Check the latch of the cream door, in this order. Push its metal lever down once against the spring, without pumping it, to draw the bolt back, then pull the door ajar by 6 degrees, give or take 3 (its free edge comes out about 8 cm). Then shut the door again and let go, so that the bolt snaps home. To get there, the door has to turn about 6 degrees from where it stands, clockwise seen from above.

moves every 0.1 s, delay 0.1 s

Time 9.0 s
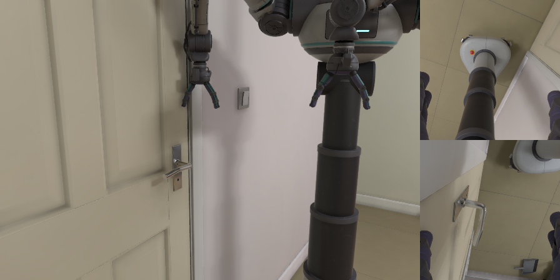C512 R489525491500600500595500468083t500450596i508549597m492549597e497435463 L559517417500600500405500532083t500550596i508451597m492451597e607446409

hold
R500503500 L500503500
R500509500e500509500 L500509500e500509500
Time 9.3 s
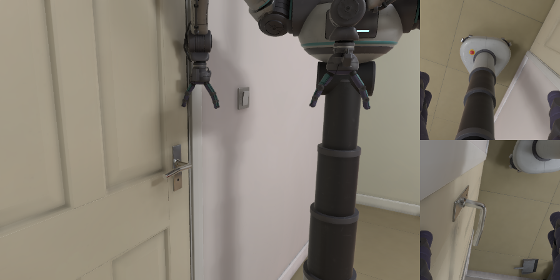C512 R489525491500600500595500468083t500450596i508549597m492549597e497435463 L559517417500600500405500532083t500550596i508451597m492451597e607446409

R500516500e501516500 L500516500e501517500
R501517500e502518500 L500517501e501519500
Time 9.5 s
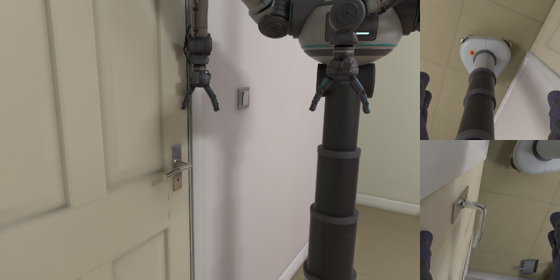C512 R488529491500600500595500468083t500450596i508549597m492549597e497439463 L559521417500600500405500532083t500550596i508451597m492451597e607450409

R501512501e501513500 L501512501e501513500
R500506501 L501505500
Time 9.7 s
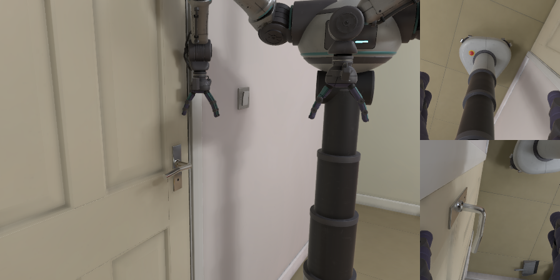C512 R489532491500600500595500468083t500450596i508549597m492549597e497442463 L559524417500600500405500532083t500550596i508451597m492451597e607453409

R500501500
hold
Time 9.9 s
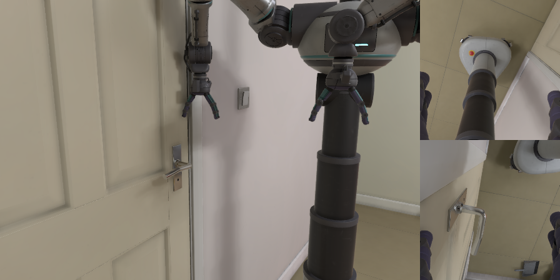C512 R489533491500600500595500468083t500450596i508549597m492549597e497442463 L560524417500600500405500532083t500550596i508451597m492451597e607453409

L500501500
hold
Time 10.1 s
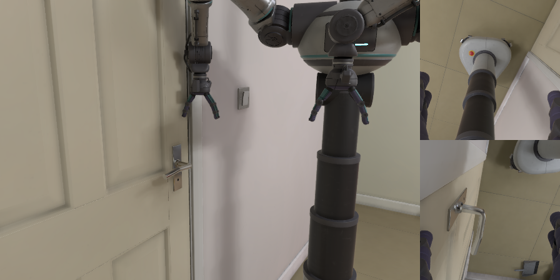C512 R489533491500600500595500468083t500450596i508549597m492549597e497442463 L560524417500600500405500532083t500550596i508451597m492451597e607453409

Rt500502500i500498500m500498500
R500502499500503501500t500505500i500495500m500495500
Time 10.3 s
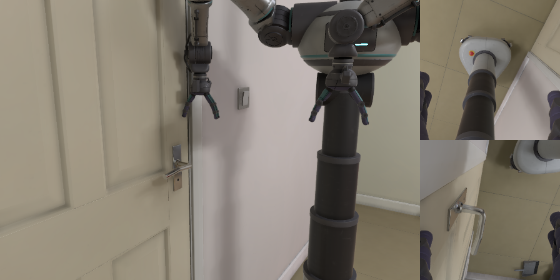C512 R489533491500600500595500468083t500451596i508549597m492549597e497442463 L559524417500600500405500532083t500550596i508451597m492451597e607453409

R501504496501506501500t500508500i500492500m500492500
R502507492501511502500t500510500i500490500m500490500
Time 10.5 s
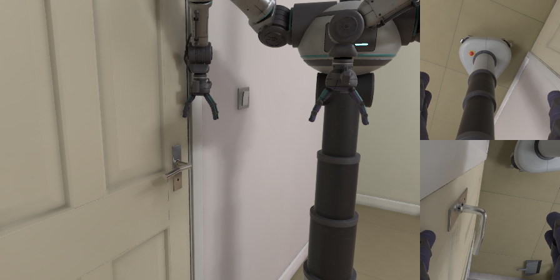C512 R489534490499600501593501464077t500455596i508544597m492544597e497443462 L559524417500600500405500532083t500550596i508451597m492451597e607453409

R502510489501515504500t500510500i500489500m500489500
R502511488501517505500t500508500i500489500m500489500
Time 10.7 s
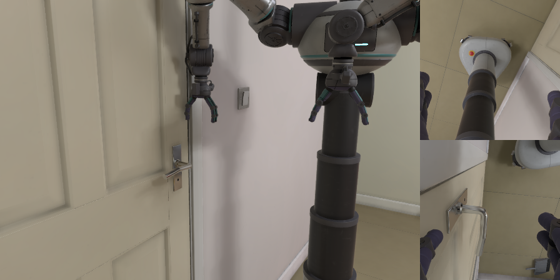C512 R489535488497600501590503457068t500460596i508539597m492539597e497443462 L559524417500600500405500532083t500550596i508451597m492451597e607453409

R502511488501517505500t500507500i500496500m500496500
R502511488500517505500t500505500i500496500m500496500
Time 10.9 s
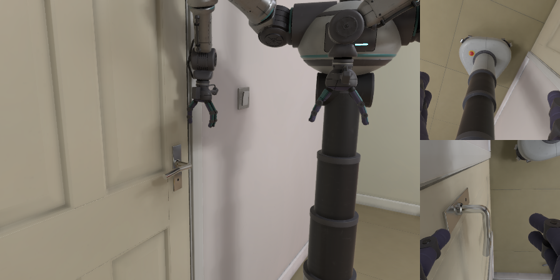C512 R489538486494600503584507445057t500465596i508533597m492533597e497445459 L559524417500600500405500532083t500550596i508451597m492451597e607453409

R502511488500517506500t500500501
R503510489499517507500t500509500i500488499m500488499
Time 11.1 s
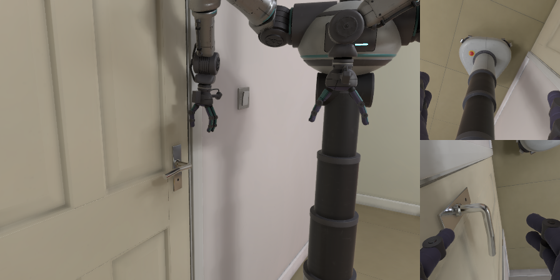C512 R490540483490599504575510435053t500468597i508532597m492532597e498448456 L559524417500600500405500532083t500550596i508451597m492451597e607453409

R503510489498517507500t500498499i500498499m500498499
R503510489498517507500t500501499
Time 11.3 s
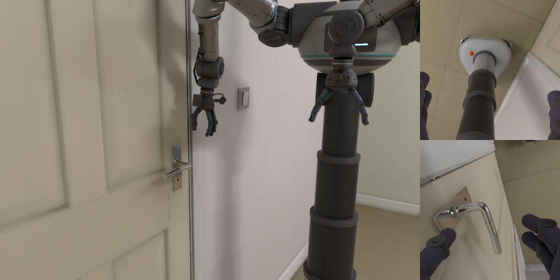C512 R490543480484599505563514424043t500471597i508525597m492525597e501452451 L559524417500600500405500532083t500550596i508451597m492451597e607453409

R503510489497517508500t500499499i500504500m500504500
R503509489496516508500
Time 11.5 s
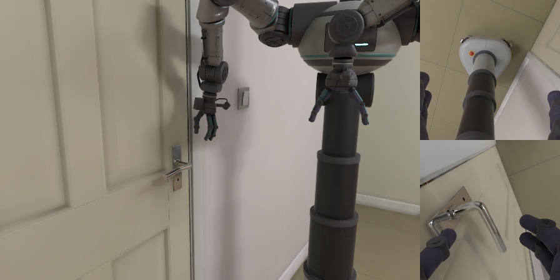C512 R491545478479598506552516416048t500469596i508528596m492528596e503455447 L559524417500600500405500532083t500550596i508451597m492451597e607453409

R504509490496515508500
R504509490496515509500
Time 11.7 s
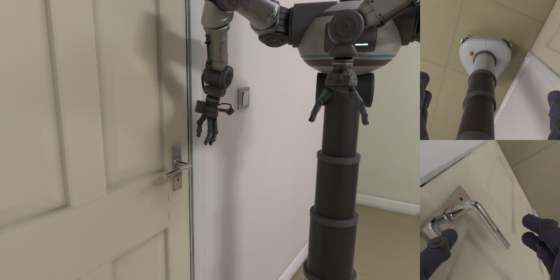C512 R491547476475597505544516411048t500470596i508529597m492529597e504457446 L559524417500600500405500532083t500550596i508451597m492451597e607453409

R503508491495515509500
R503507491494515510500
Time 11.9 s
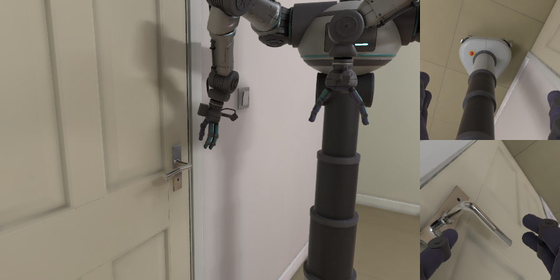C512 R492549474469595505532516407048t500470596i508529597m492529597e507460443 L559524417500600500405500532083t500550596i508451597m492451597e607453409

R503507491493514510500
R504507492493514510500
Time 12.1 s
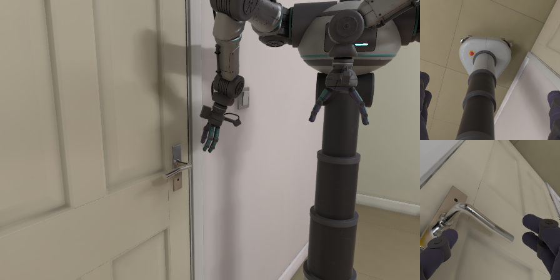C512 R493550472462593505520513403048t500470596i508529597m492529597e509463440 L559524417500600500405500532083t500550596i508451597m492451597e607453409

R504507493492513510500
R504506494491512510500
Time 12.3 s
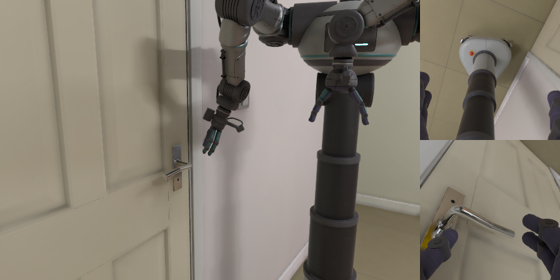C512 R493552469455589503507507400048t500470596i508529597m492529597e513468437 L559524417500600500405500532083t500550596i508451597m492451597e607453409

R503505494491512510500
R503505495491512510500
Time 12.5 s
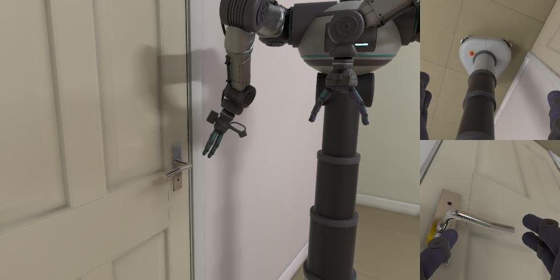C512 R494553468450586502500502400048t500470596i508529597m492529597e514469437 L559524417500600500405500532083t500550596i508451597m492451597e607453409

R503505495490512511500
R503504496489511511500
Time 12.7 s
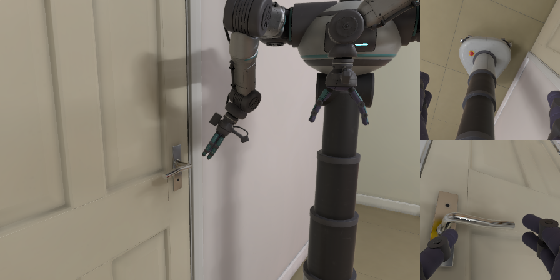C512 R494554467443582501491495401048t500470596i508529597m492529597e516472436 L559524417500600500405500532083t500550596i508451597m492451597e607453409

R504504497489510510500
R503504497489510510500
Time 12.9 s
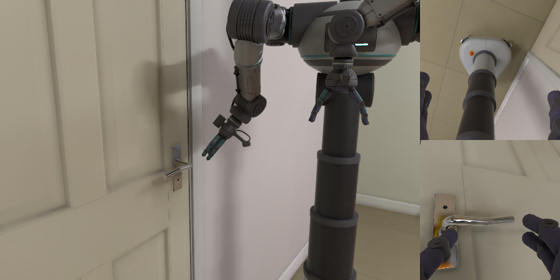C512 R495555466437577499483485403048t500470596i508529597m492529597e517475435 L559524417500600500405500532083t500550596i508451597m492451597e607453409

R502503498488510510500
R502503498487509510500
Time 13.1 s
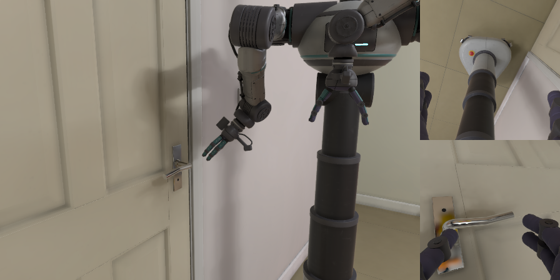C512 R496556466429571498476473407048t500470596i508529597m492529597e519480435 L559524417500600500405500532083t500550596i508451597m492451597e607453409

R502503499487508510500
R502502499487508509500
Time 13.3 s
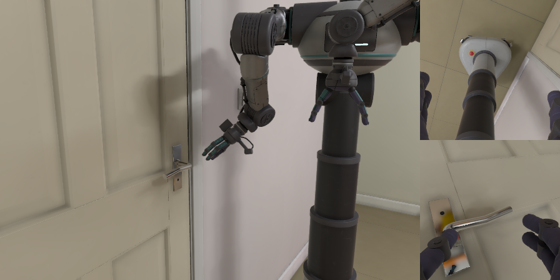C512 R496556465425566496473465410048t500470596i508529597m492529597e519482435 L559524417500600500405500532083t500550596i508451597m492451597e607453409

R501502500487508509500
R500503500487508509500
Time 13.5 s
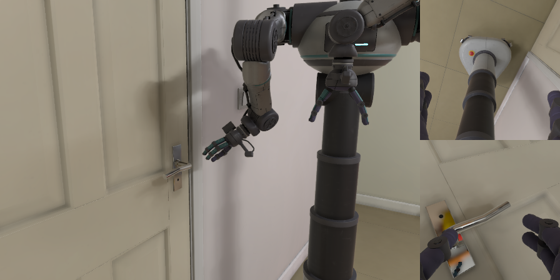C512 R496557465419559494470451418048t500470596i508529597m492529597e520487436 L559524417500600500405500532083t500550596i508451597m492451597e607453409

R501503500486508509500
R500502501485508509500
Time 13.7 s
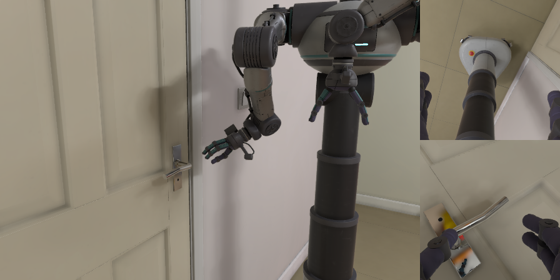C512 R496557465416554494469444423048t500470596i508529597m492529597e520489436 L559524417500600500405500532083t500550596i508451597m492451597e607453409

R499502501485507509500
R498503502486507508500
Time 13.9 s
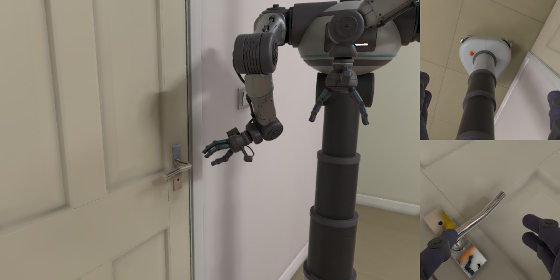C512 R496558465412547493469433432048t500470596i508529597m492529597e520492437 L559524417500600500405500532083t500550596i508451597m492451597e607453409

R498503502486507508500
R497503502485507508500
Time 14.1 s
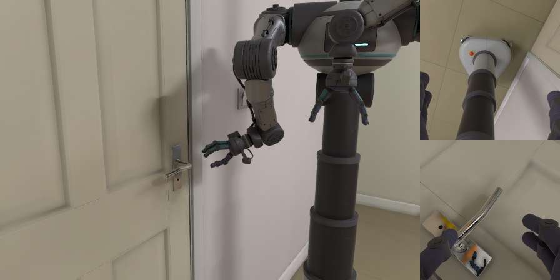C512 R495558466409541493470425441048t500470596i508529597m492529597e521495438 L559524417500600500405500532083t500550596i508451597m492451597e607453409

R497503502484506508500
R496504503484506508500
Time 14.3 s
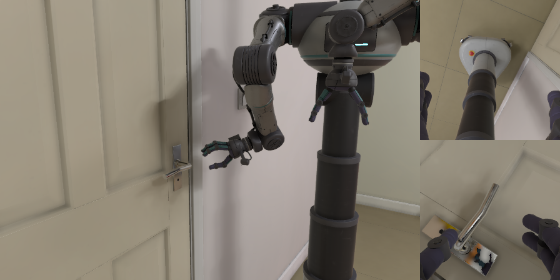C512 R495559466406535493473417452048t500470596i508529597m492529597e520498440 L559524417500600500405500532083t500550596i508451597m492451597e607453409

R494505503485506508500
R492506503485506508500
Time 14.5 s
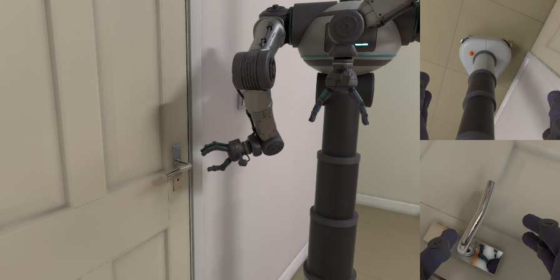C512 R493560467404526494477409466048t500470596i508529597m492529597e520502442 L559524417500600500405500532083t500550596i508451597m492451597e607453409

R491507503485505509500
R489509503485505510500
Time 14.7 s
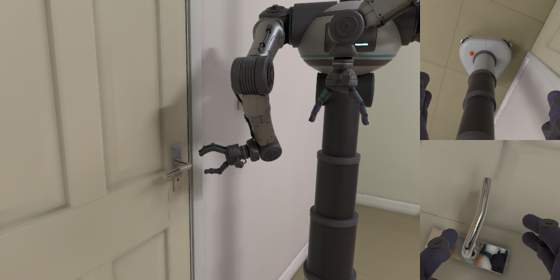C512 R492561467402521495481405475048t500470596i508529597m492529597e520504443 L559524417500600500405500532083t500550596i508451597m492451597e607453409

R487511502486504510500
R486512502488503509500
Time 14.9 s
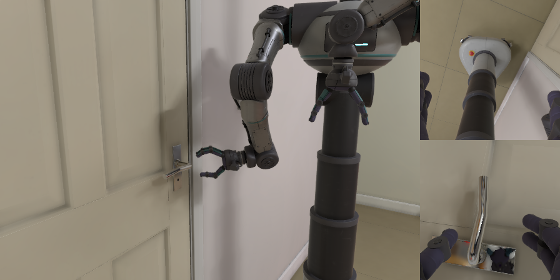C512 R489563468401513497488402487048t500470596i508529597m492529597e519507446 L559524417500600500405500532083t500550596i508451597m492451597e607453409

R487512502490502509500
R490509501494501507500
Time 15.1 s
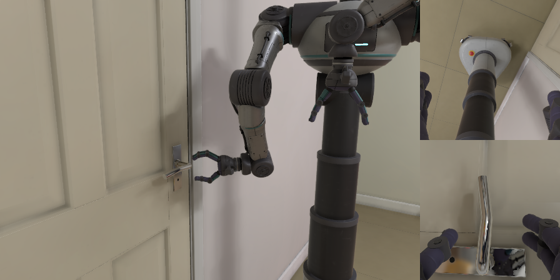C512 R486566468400506498494400496048t500470596i508529597m492529597e519511449 L559524417500600500405500532083t500550596i508451597m492451597e607453409

R494505501497501504500
R497502500
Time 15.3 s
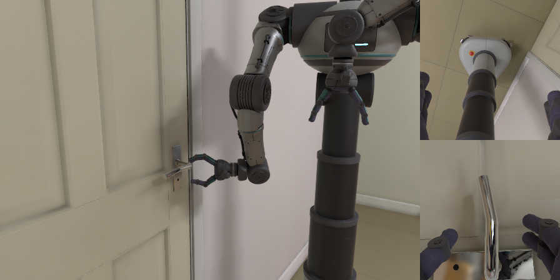C512 R484567468400501499499400499048t500470596i508529597m492529597e520514452 L559524417500600500405500532083t500550596i508451597m492451597e607453409

hold
hold
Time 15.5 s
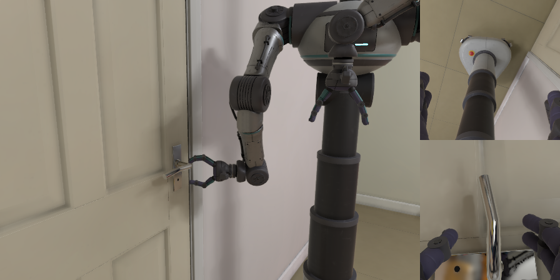C512 R484568468400500499500400500048t500470596i508529597m492529597e520515453 L559524417500600500405500532083t500550596i508451597m492451597e607453409

hold
R498500500t500502500i500498500m500498500
R494500500t500505500i500495500m500495500
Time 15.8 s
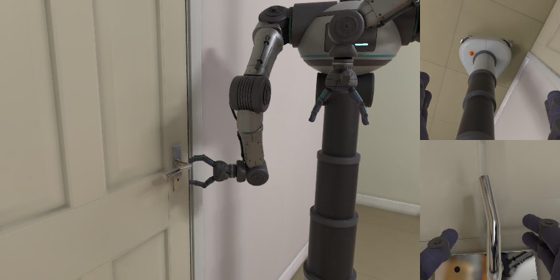C512 R483568468400500499500400500048t500470596i508529597m492529597e520515453 L559524417500600500405500532083t500550596i508451597m492451597e607453409

R489500501t500505500
R486500501t500505500i500495500m500495500
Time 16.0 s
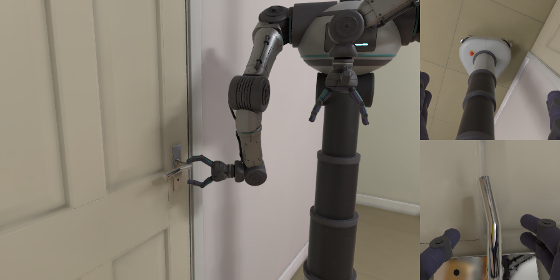C512 R482568468400501499499400500042t500473596i508527597m492527597e519515453 L559524417500600500405500532083t500550596i508451597m492451597e607453409

R484499500500499501500t500505500i500495500m500495500
R482499500t500505500i500495500m500495500
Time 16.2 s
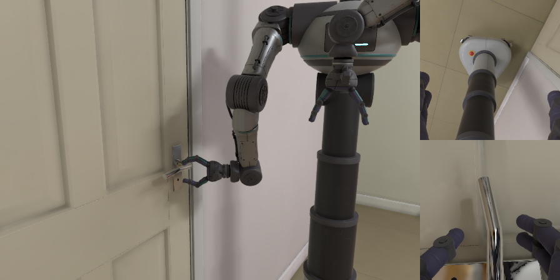C512 R477568468400500498500400500036t500476596i508523597m492523597e517514454 L559524417500600500405500532083t500550596i508451597m492451597e607453409

R482500500t500505500i500495500m500495500
R482500500t500505500i500495500m500495500
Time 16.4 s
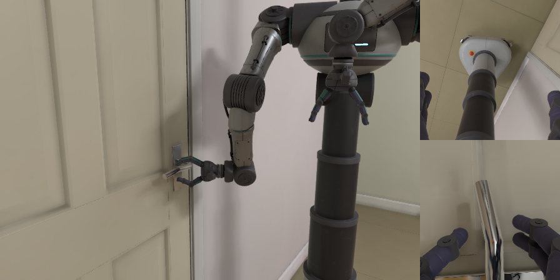C512 R474568468400500498500400500031t500478596i508521597m492521597e516514454 L559524417500600500405500532083t500550596i508451597m492451597e607453409

R482500500t500505500i500495500m500495500
R483500500t500505500i500495500m500495500
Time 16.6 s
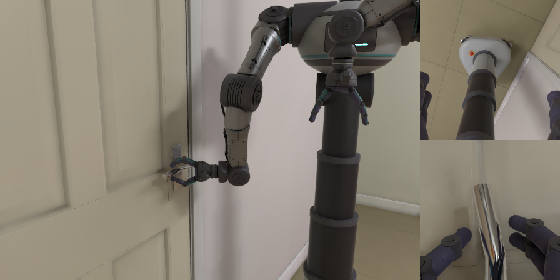C512 R470568468400500498500400500026t500481596i508518597m492518597e515514455 L559524417500600500405500532083t500550596i508451597m492451597e607453409

R484499500t500505500i500495500m500495500
R487499499500499500500t500505500i500495500m500495500
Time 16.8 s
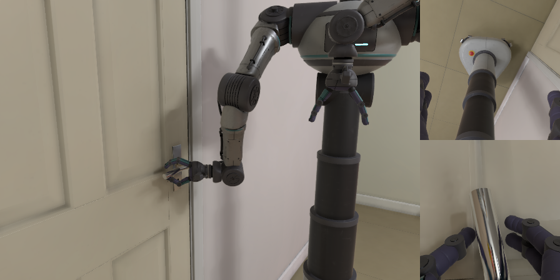C512 R467568468400500498500400500020t500484596i508516597m492516597e513514456 L559524417500600500405500532083t500550596i508451597m492451597e607453409

R491500500t500505500i500495500m500495500
R494500500t500505500i500495500m500495500
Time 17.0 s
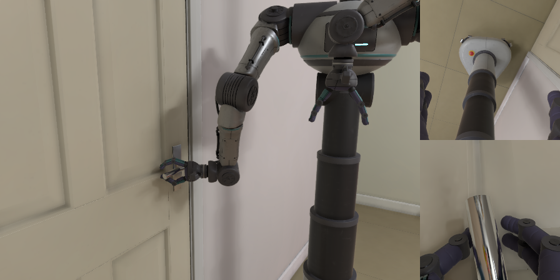C512 R464568468400500497500400500013t500488596i508512597m492512597e512514457 L559524417500600500405500532083t500550596i508451597m492451597e607453409

Rt500505500i500495500m500495500
Rt500505500i500495500m500495500
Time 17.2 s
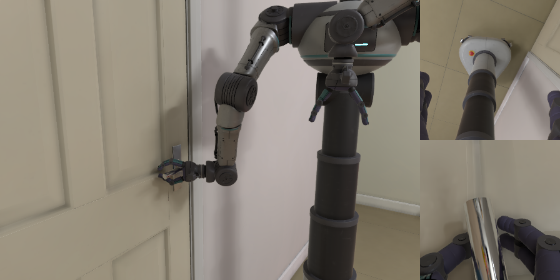C512 R463568468400500497500400500009t500490596i508510597m492510597e512514457 L559524417500600500405500532083t500550596i508451597m492451597e607453409

Rt500505500i500495500m500495500
Rt500505500i500495500m500495500
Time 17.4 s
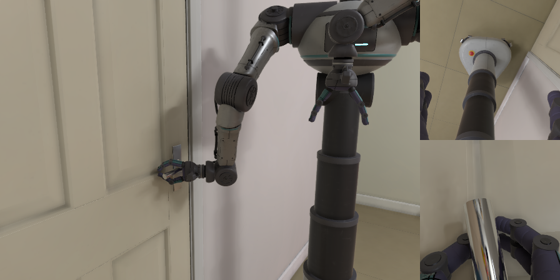C512 R463568468400500497500400500003t500493596i508507597m492507597e512514457 L559524417500600500405500532083t500550596i508451597m492451597e607453409

Rt500504500i500495500m500495500
R500502501502500498500t500507497i500494498m500494498
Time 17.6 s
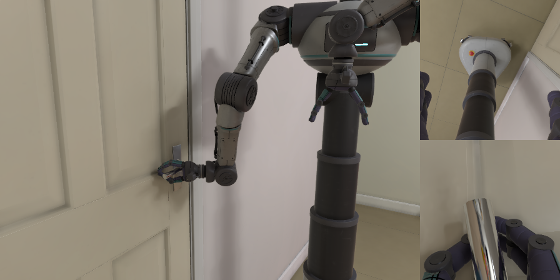C512 R463568468400500497500400500000t500496596i508504597m492504597e512514457 L559524417500600500405500532083t500550596i508451597m492451597e607453409

R500505501504500497500t500516490i500487493m500487493
R501510501507500495500t500523481i500480487m500480487
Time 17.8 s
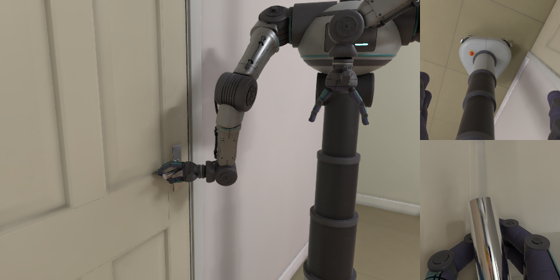C512 R463569468400502497499400498000t500498595i508503597m492503597e512514457 L559524417500600500405500532083t500550596i508451597m492451597e607453409

R502514501510500493500t500517489i500486492m500486492
R502517503512500491500t500505497i500496498m500495498
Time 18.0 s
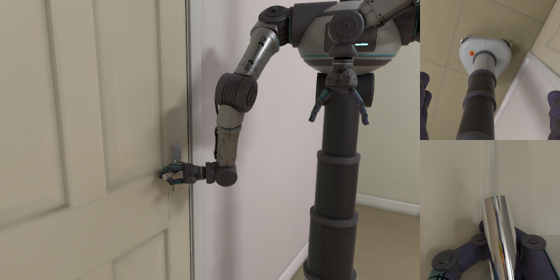C512 R463572468400507498493401490000t500508589i508494592m492495592e512515458 L560524417500600500405500532083t500550596i508451597m492451597e607453409

R503518505513500491500t500493505i500506504m500505503
R504517506513500491500
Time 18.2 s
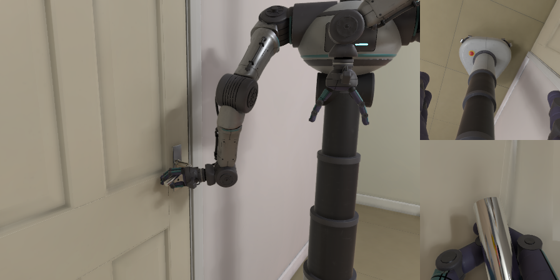C512 R464576469401515499486403480000t500507591i508496593m492497594e512515458 L560524417500600500405500532083t500550596i508451597m492451597e607453409

R505515507513500491500i500504502
R506513508513500492500t500494503
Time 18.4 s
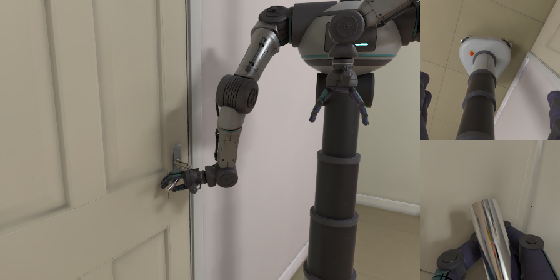C512 R464578470402520500481406473000t500506591i508497594m492499595e512515458 L560524417500600500405500532083t500550596i508451597m492451597e607453409

R506512508512500493500i500503501
R506510507508500495500
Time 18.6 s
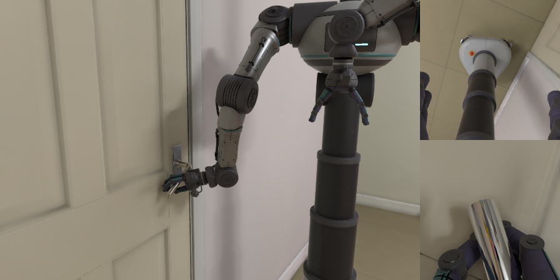C512 R465581471403526502475410464000t500506591i508497594m492499595e512515458 L559524417500600500405500532083t500550596i508451597m492451597e607453409

R507506504505500497500m500501501
R510503500
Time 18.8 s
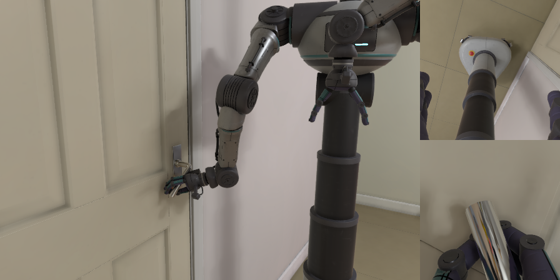C512 R466582472405530504471413459000t500506591i508497594m492500595e512515458 L559524417500600500405500532083t500550596i508451597m492451597e607453409

R513502496501500500500
R516501492
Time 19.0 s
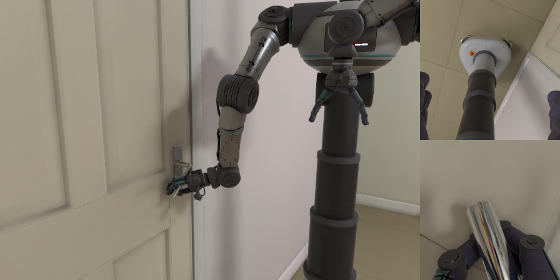C512 R468583471405531505470414458000t500506591i508497594m492500595e513515458 L559524417500600500405500532083t500550596i508451597m492451597e607453409

R518501490
R518500489t500494503i500503501
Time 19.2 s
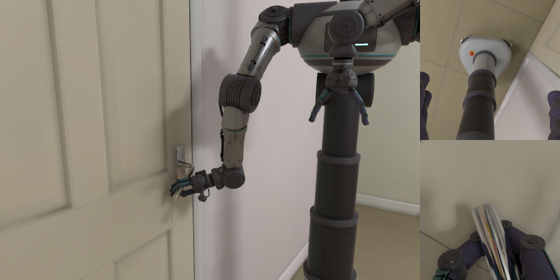C512 R471583468405531505470415457000t500506591i508499595m492499595e515515456 L559524417500600500405500532083t500550596i508451597m492451597e607453409

R519500488
R519500489
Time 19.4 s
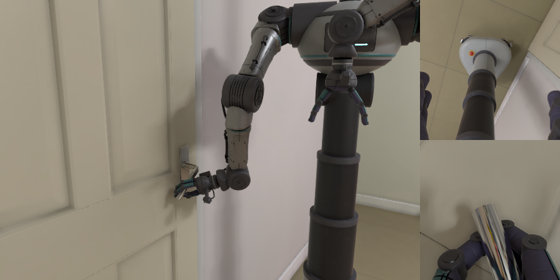C512 R474583466405531505470415457000t500506591i508499595m492499595e516515455 L559524417500600500405500532083t500550596i508451597m492451597e607453409

R516500492
R512500496
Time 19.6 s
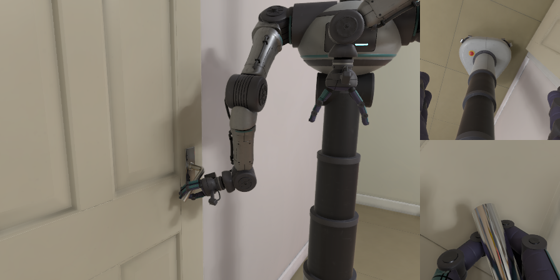C512 R477582463405531505470415457000t500506591i508499595m492500595e518514453 L559524417500600500405500532083t500550596i508451597m492451597e607453409

R508500499
R505501501
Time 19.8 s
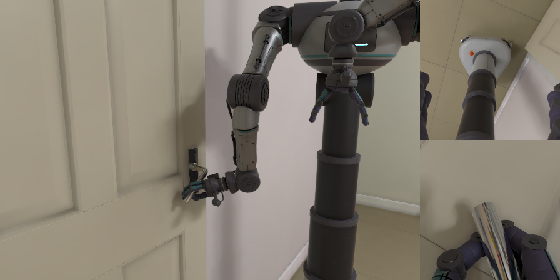C512 R479582462405531505470415457000t500506591i508499595m492500595e519514452 L559524417500600500405500532083t500550596i508451597m492451597e607453409

hold
Rt500493503i500502501m500502501
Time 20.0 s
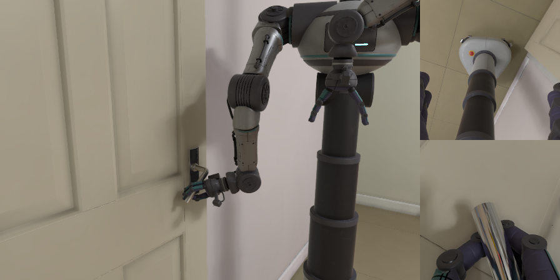C512 R479582461405531505470415457000t500506591i508499595m492499595e519514452 L559524417500600500405500532083t500550596i508451597m492451597e607453409

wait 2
Rm500502502
Rt500498501i500498499m500498500
R500501505t500507494i500490494m500490495
R496501508t500514487i500484488m500484489
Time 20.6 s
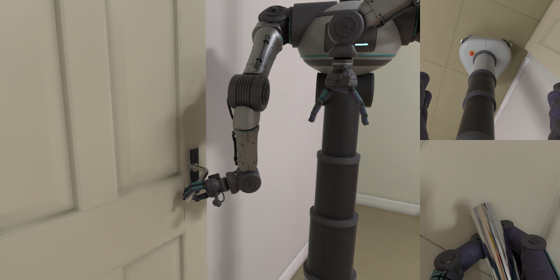C512 R479582461405531505470415457000t500506591i508499595m492499594e519514452 L559524417500600500405500532083t500550596i508451597m492451597e607453409

R489502513t500512489i500485489
R483503517t500513490i500485490m500485490
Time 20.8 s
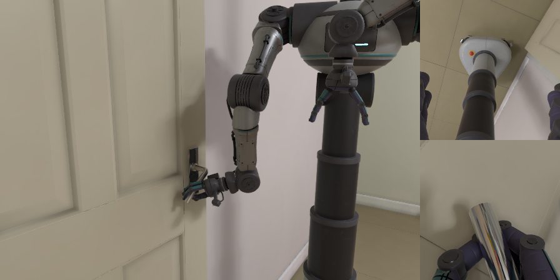C512 R478582462405531505470415457000t500508589i508496593m492496593e518514453 L560524417500600500405500532083t500550596i508451597m492451597e607453409

R479503519t500512491i500487492m500487492
R478503518
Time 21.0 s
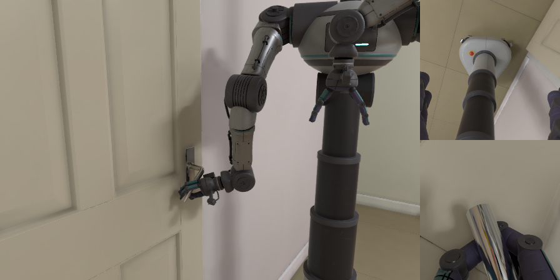C512 R475583465405530505470415457000t500510588i508494591m492494591e517515454 L560524417500600500405500532083t500550596i508451597m492451597e607453409

R481503515t500512490i500487492m500487492
R485503512m500487492
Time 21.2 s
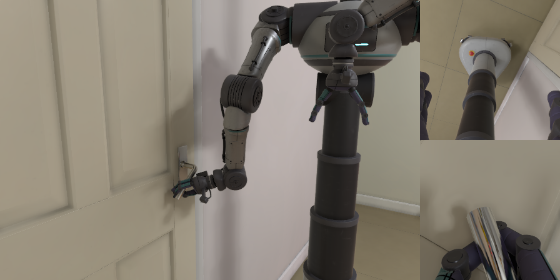C512 R469583469405531505470415457000t500511589i508493592m492493591e513515458 L559524417500600500405500532083t500550596i508451597m492451597e607453409

R489503508t500512489i500487491
R491502508t500511491m500487492
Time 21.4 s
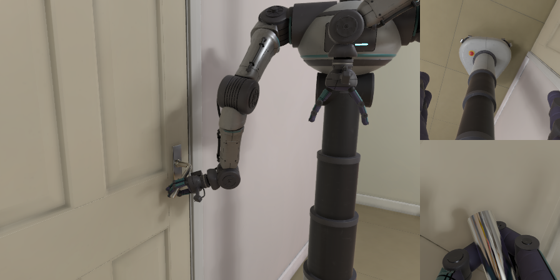C512 R466583471405531505470415457000t500513588i508491591m492492591e513516459 L560524417500600500405500532083t500550596i508451597m492451597e607453409

R493502508t500509493i500490493
R496501507
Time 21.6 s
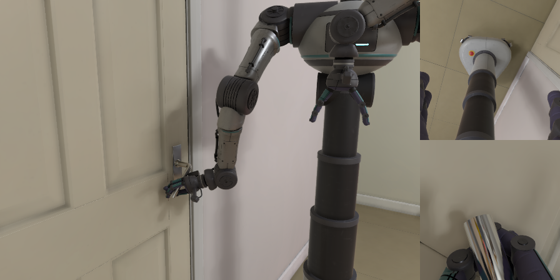C512 R465584471405531505470415457000t500514587i508489590m492491591e512516460 L560524417500600500405500531083t500550596i508451597m492451597e607453409

R498501506
Rt500509492m500489492
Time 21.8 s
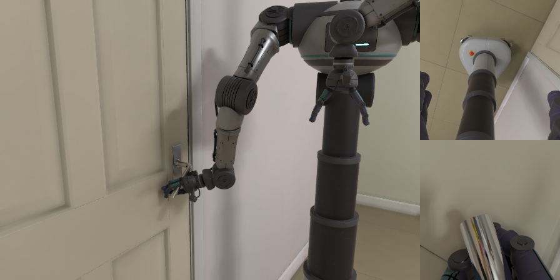C512 R464584472405531506470415457000t500514588i508489591m492490591e512516460 L560524417500600500405500532083t500550596i508451597m492451597e607453409

Rt500509491
Ri500490493
Rt500507494i500493495m500492495
Rt500500499i500498499m500498499
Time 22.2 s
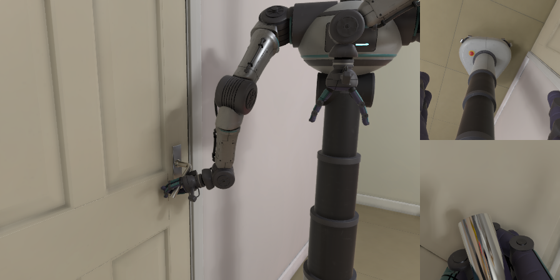C512 R463584472405531506469415457000t500515587i508489591m492489591e512516460 L560524417500600500405500532083t500550596i508451597m492451597e607453409

Rt500494504i500504503m500503503
Rt500490506i500508504m500507504
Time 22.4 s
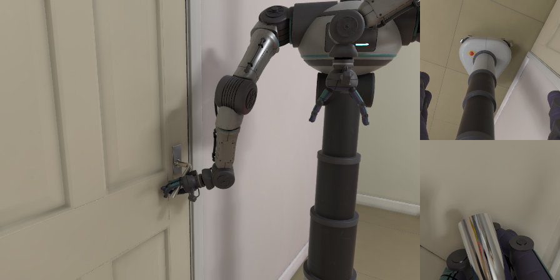C512 R463584472405531506469415457000t500512589i508490592m492491592e512516460 L560524417500600500405500532083t500550596i508451597m492451597e607453409

hold
R500502505i500505502
Rm500504501
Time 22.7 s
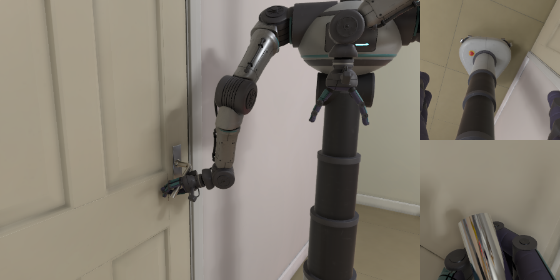C512 R463584472405531506470415457000t500510590i508493593m492493594e512516460 L560524417500600500405500532083t500550596i508451597m492451597e607453409

Rt500493505
hold
Ri500505501m500504501
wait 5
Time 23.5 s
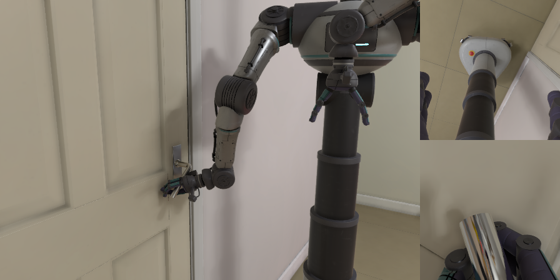C512 R464584472405531506469415457000t500510591i508493592m492494593e512516460 L560524417500600500405500532083t500550596i508451597m492451597e607453409

hold
hold
Rt500493505
Rm500504501
hold
Rm500503501
hold
hold
hold
hold
hold
hold
Ri500503502
hold
Rt500494503
Ri500503501
hold
Rt500494504m500502502
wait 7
Rt500495503m500501501
Ri500502501
hold
hold
hold
Ri500502502
hold
hold
Ri500502501
Rm500501501
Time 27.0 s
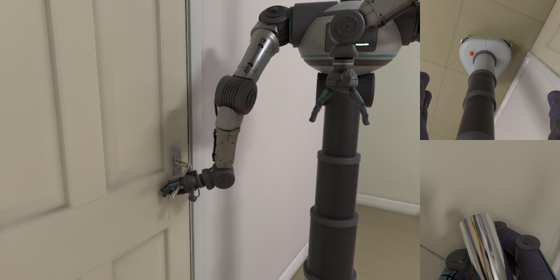C512 R464584472405531506469415457000t500510593i508493593m492494594e512516460 L560524417500600500405500532083t500550596i508451597m492451597e607453409

hold
Rt500496503
Ri500502501
hold
hold
Ri500501501
Rm500500501
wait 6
Rt500497503
Rt500497503
Rt500497502
hold
Ri500500501
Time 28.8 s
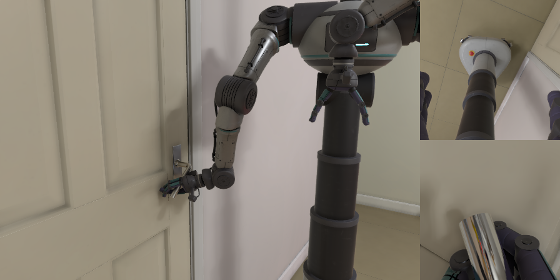C512 R463584472405531506469415457000t500510594i508494593m492495595e512516460 L560524417500600500405500532083t500550596i508451597m492451597e607453409

Rm500499500
Rt500497502
Ri500500499
Ri500500499
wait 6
Rt500498502m500498500
hold
hold
Rm500498499
Ri500499500
Rm500498498
R500501505498499502500t500496502i500500501m500500499
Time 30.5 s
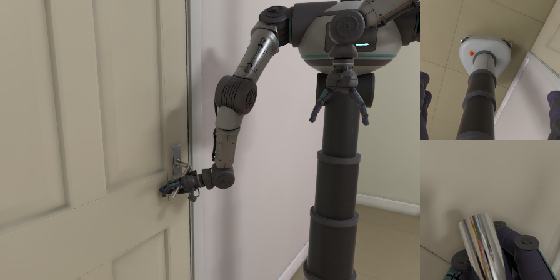C512 R463584472405531506469415457000t500510594i508494594m492495595e512516460 L560524417500600500405500532083t500550596i508451597m492451597e607453409

R499499504497499503500t500483507i500514505m500513504
R498497502495499504500t500459508i500533506m500535505
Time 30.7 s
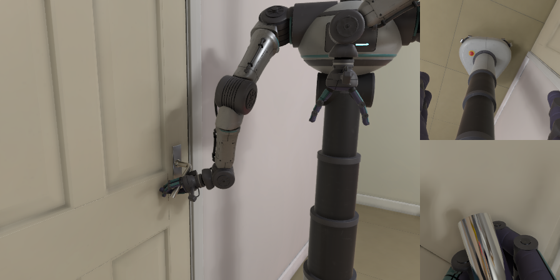C512 R463583472405531506470414458000t500510595i508494594m492495595e512516460 L560524417500600500405500532083t500550596i508451597m492451597e607453409

R496493499491499507500t500447504i500550501m500547502
R495489497488499509500t500450502i500543501m500547500
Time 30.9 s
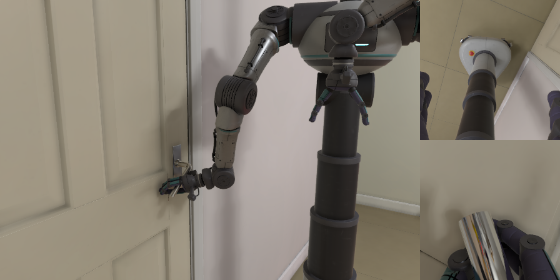C512 R463582471404528504472412461000t500500599i508505598m492503597e512516460 L560524417500600500405500532083t500550596i508451597m492451597e607453409

R493486497487499510500t500468496i500532496m500545495
R492485497486499510500t500485495m500541489
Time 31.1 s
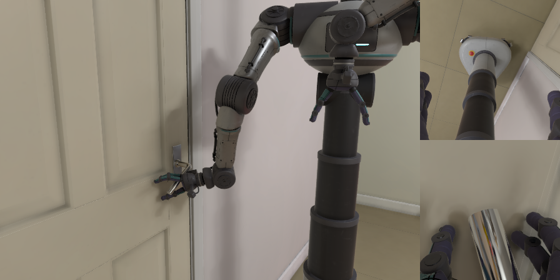C512 R463580470403523502478407469059t500462601i508537599m492527599e512516460 L560524417500600500405500532083t500550596i508451597m492451597e607453409

R493484498486499510500m500533485
R495483498486499510500i500504499m500521487
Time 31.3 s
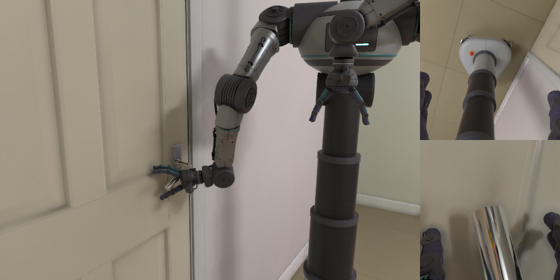C512 R461576469401516500484404478083t500454598i508546597m492553594e511515459 L560524417500600500405500532083t500550596i508451597m492451597e607453409

R498483498486500510500t500498499i500502500m500510493
R501485499488500509500m500502499
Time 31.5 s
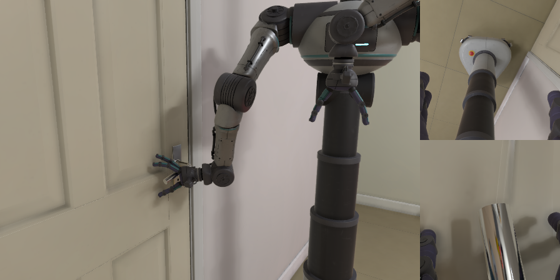C512 R461572468400509498491401488083t500452597i508548596m492565587e511514459 L560524417500600500405500532083t500550596i508451597m492451597e607453409

R507489500491499507500t500499499m500498502
R513493501494499505500m500492506
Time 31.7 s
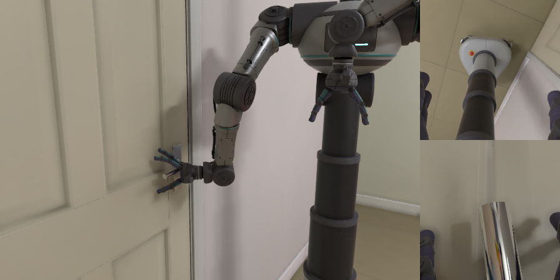C512 R462569468400502498498400497083t500451597i508549596m492566586e511514458 L559524417500600500405500532083t500550596i508451597m492451597e607453409

R520496501497500502500m500486509
R525498501m500486508
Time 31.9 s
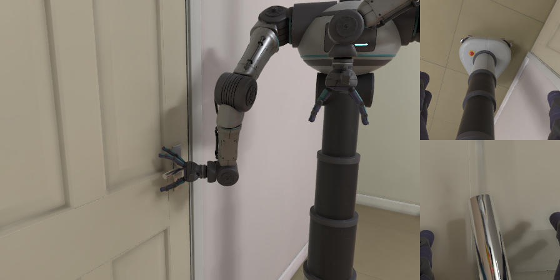C512 R465568468400500497500400500083t500451596i508549596m492561590e512514457 L559524417500600500405500532083t500550596i508451597m492451597e607453409

R529499501t500499500
R532500501i500501500m500495503
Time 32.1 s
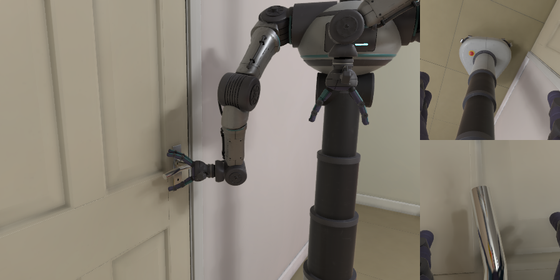C512 R473568468400500497500400500083t500451596i508548596m492552595e515514455 L559524417500600500405500532083t500550596i508451597m492451597e607453409

R534500501
R535500501
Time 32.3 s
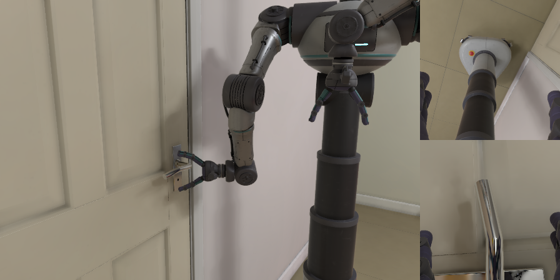C512 R480568469400500497500400500083t500450596i508549596m492550596e518515454 L559524417500600500405500532083t500550596i508451597m492451597e607453409

R534500501e522505493
R531500501e526504492
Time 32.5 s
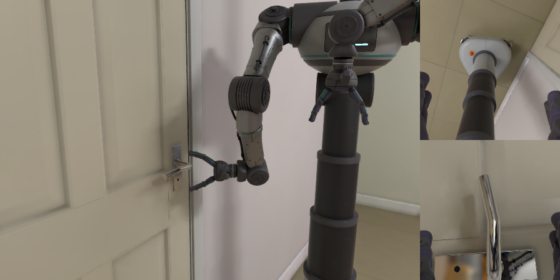C512 R486568469400500498500400500083t500450596i508550596m492550597e519515453 L559524417500600500405500532083t500550596i508451597m492451597e607453409

R523500501e521503494
R514500501e513502497
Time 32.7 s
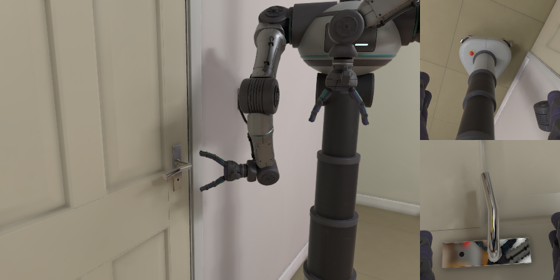C512 R493568469400500497500400500083t500450596i508550596m492550597e527516451 L560524417500600500405500532083t500550596i508451597m492451597e607453409

hold
R501499500
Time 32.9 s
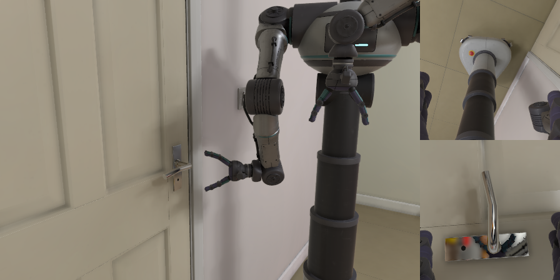C512 R494568469400500497500400500083t500450596i508550596m492550597e528517451 L559524417500600500405500532083t500550596i508451597m492451597e607453409

hold
R500500500
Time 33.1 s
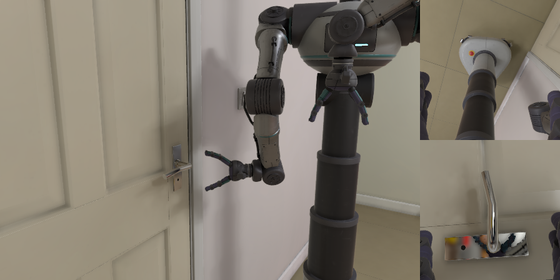C512 R494568469400500497500400500083t500450596i508550596m492550597e528516451 L559524417500600500405500532083t500550596i508451597m492451597e607453409

hold
hold
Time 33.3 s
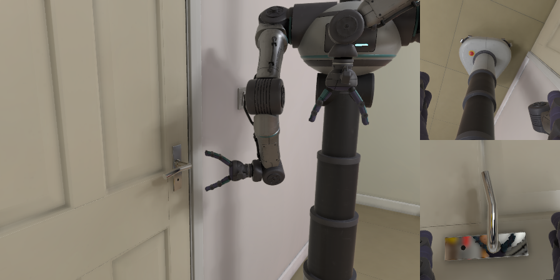C512 R494568469400500497500400500083t500450596i508550596m492550597e528516451 L560524417500600500405500532083t500550596i508451597m492451597e607453409

hold
hold
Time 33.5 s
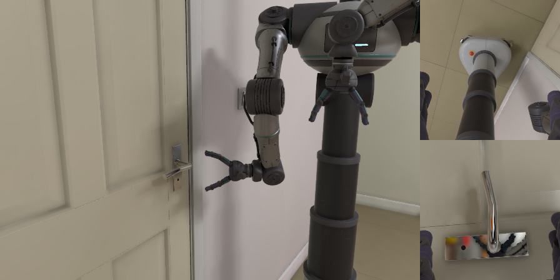C512 R494568469400500497500400500083t500450596i508550596m492550597e528517451 L559524417500600500405500532083t500550596i508451597m492451597e607453409

hold
hold
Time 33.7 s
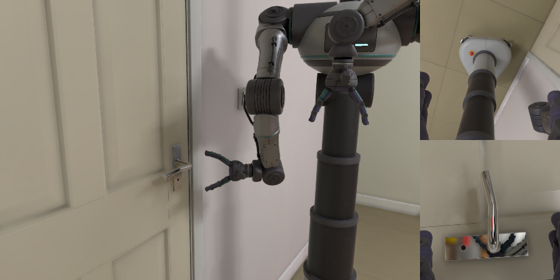C512 R494568469400500497500400500083t500450596i508550596m492550597e528517451 L559524417500600500405500532083t500550596i508451597m492451597e607453409

done
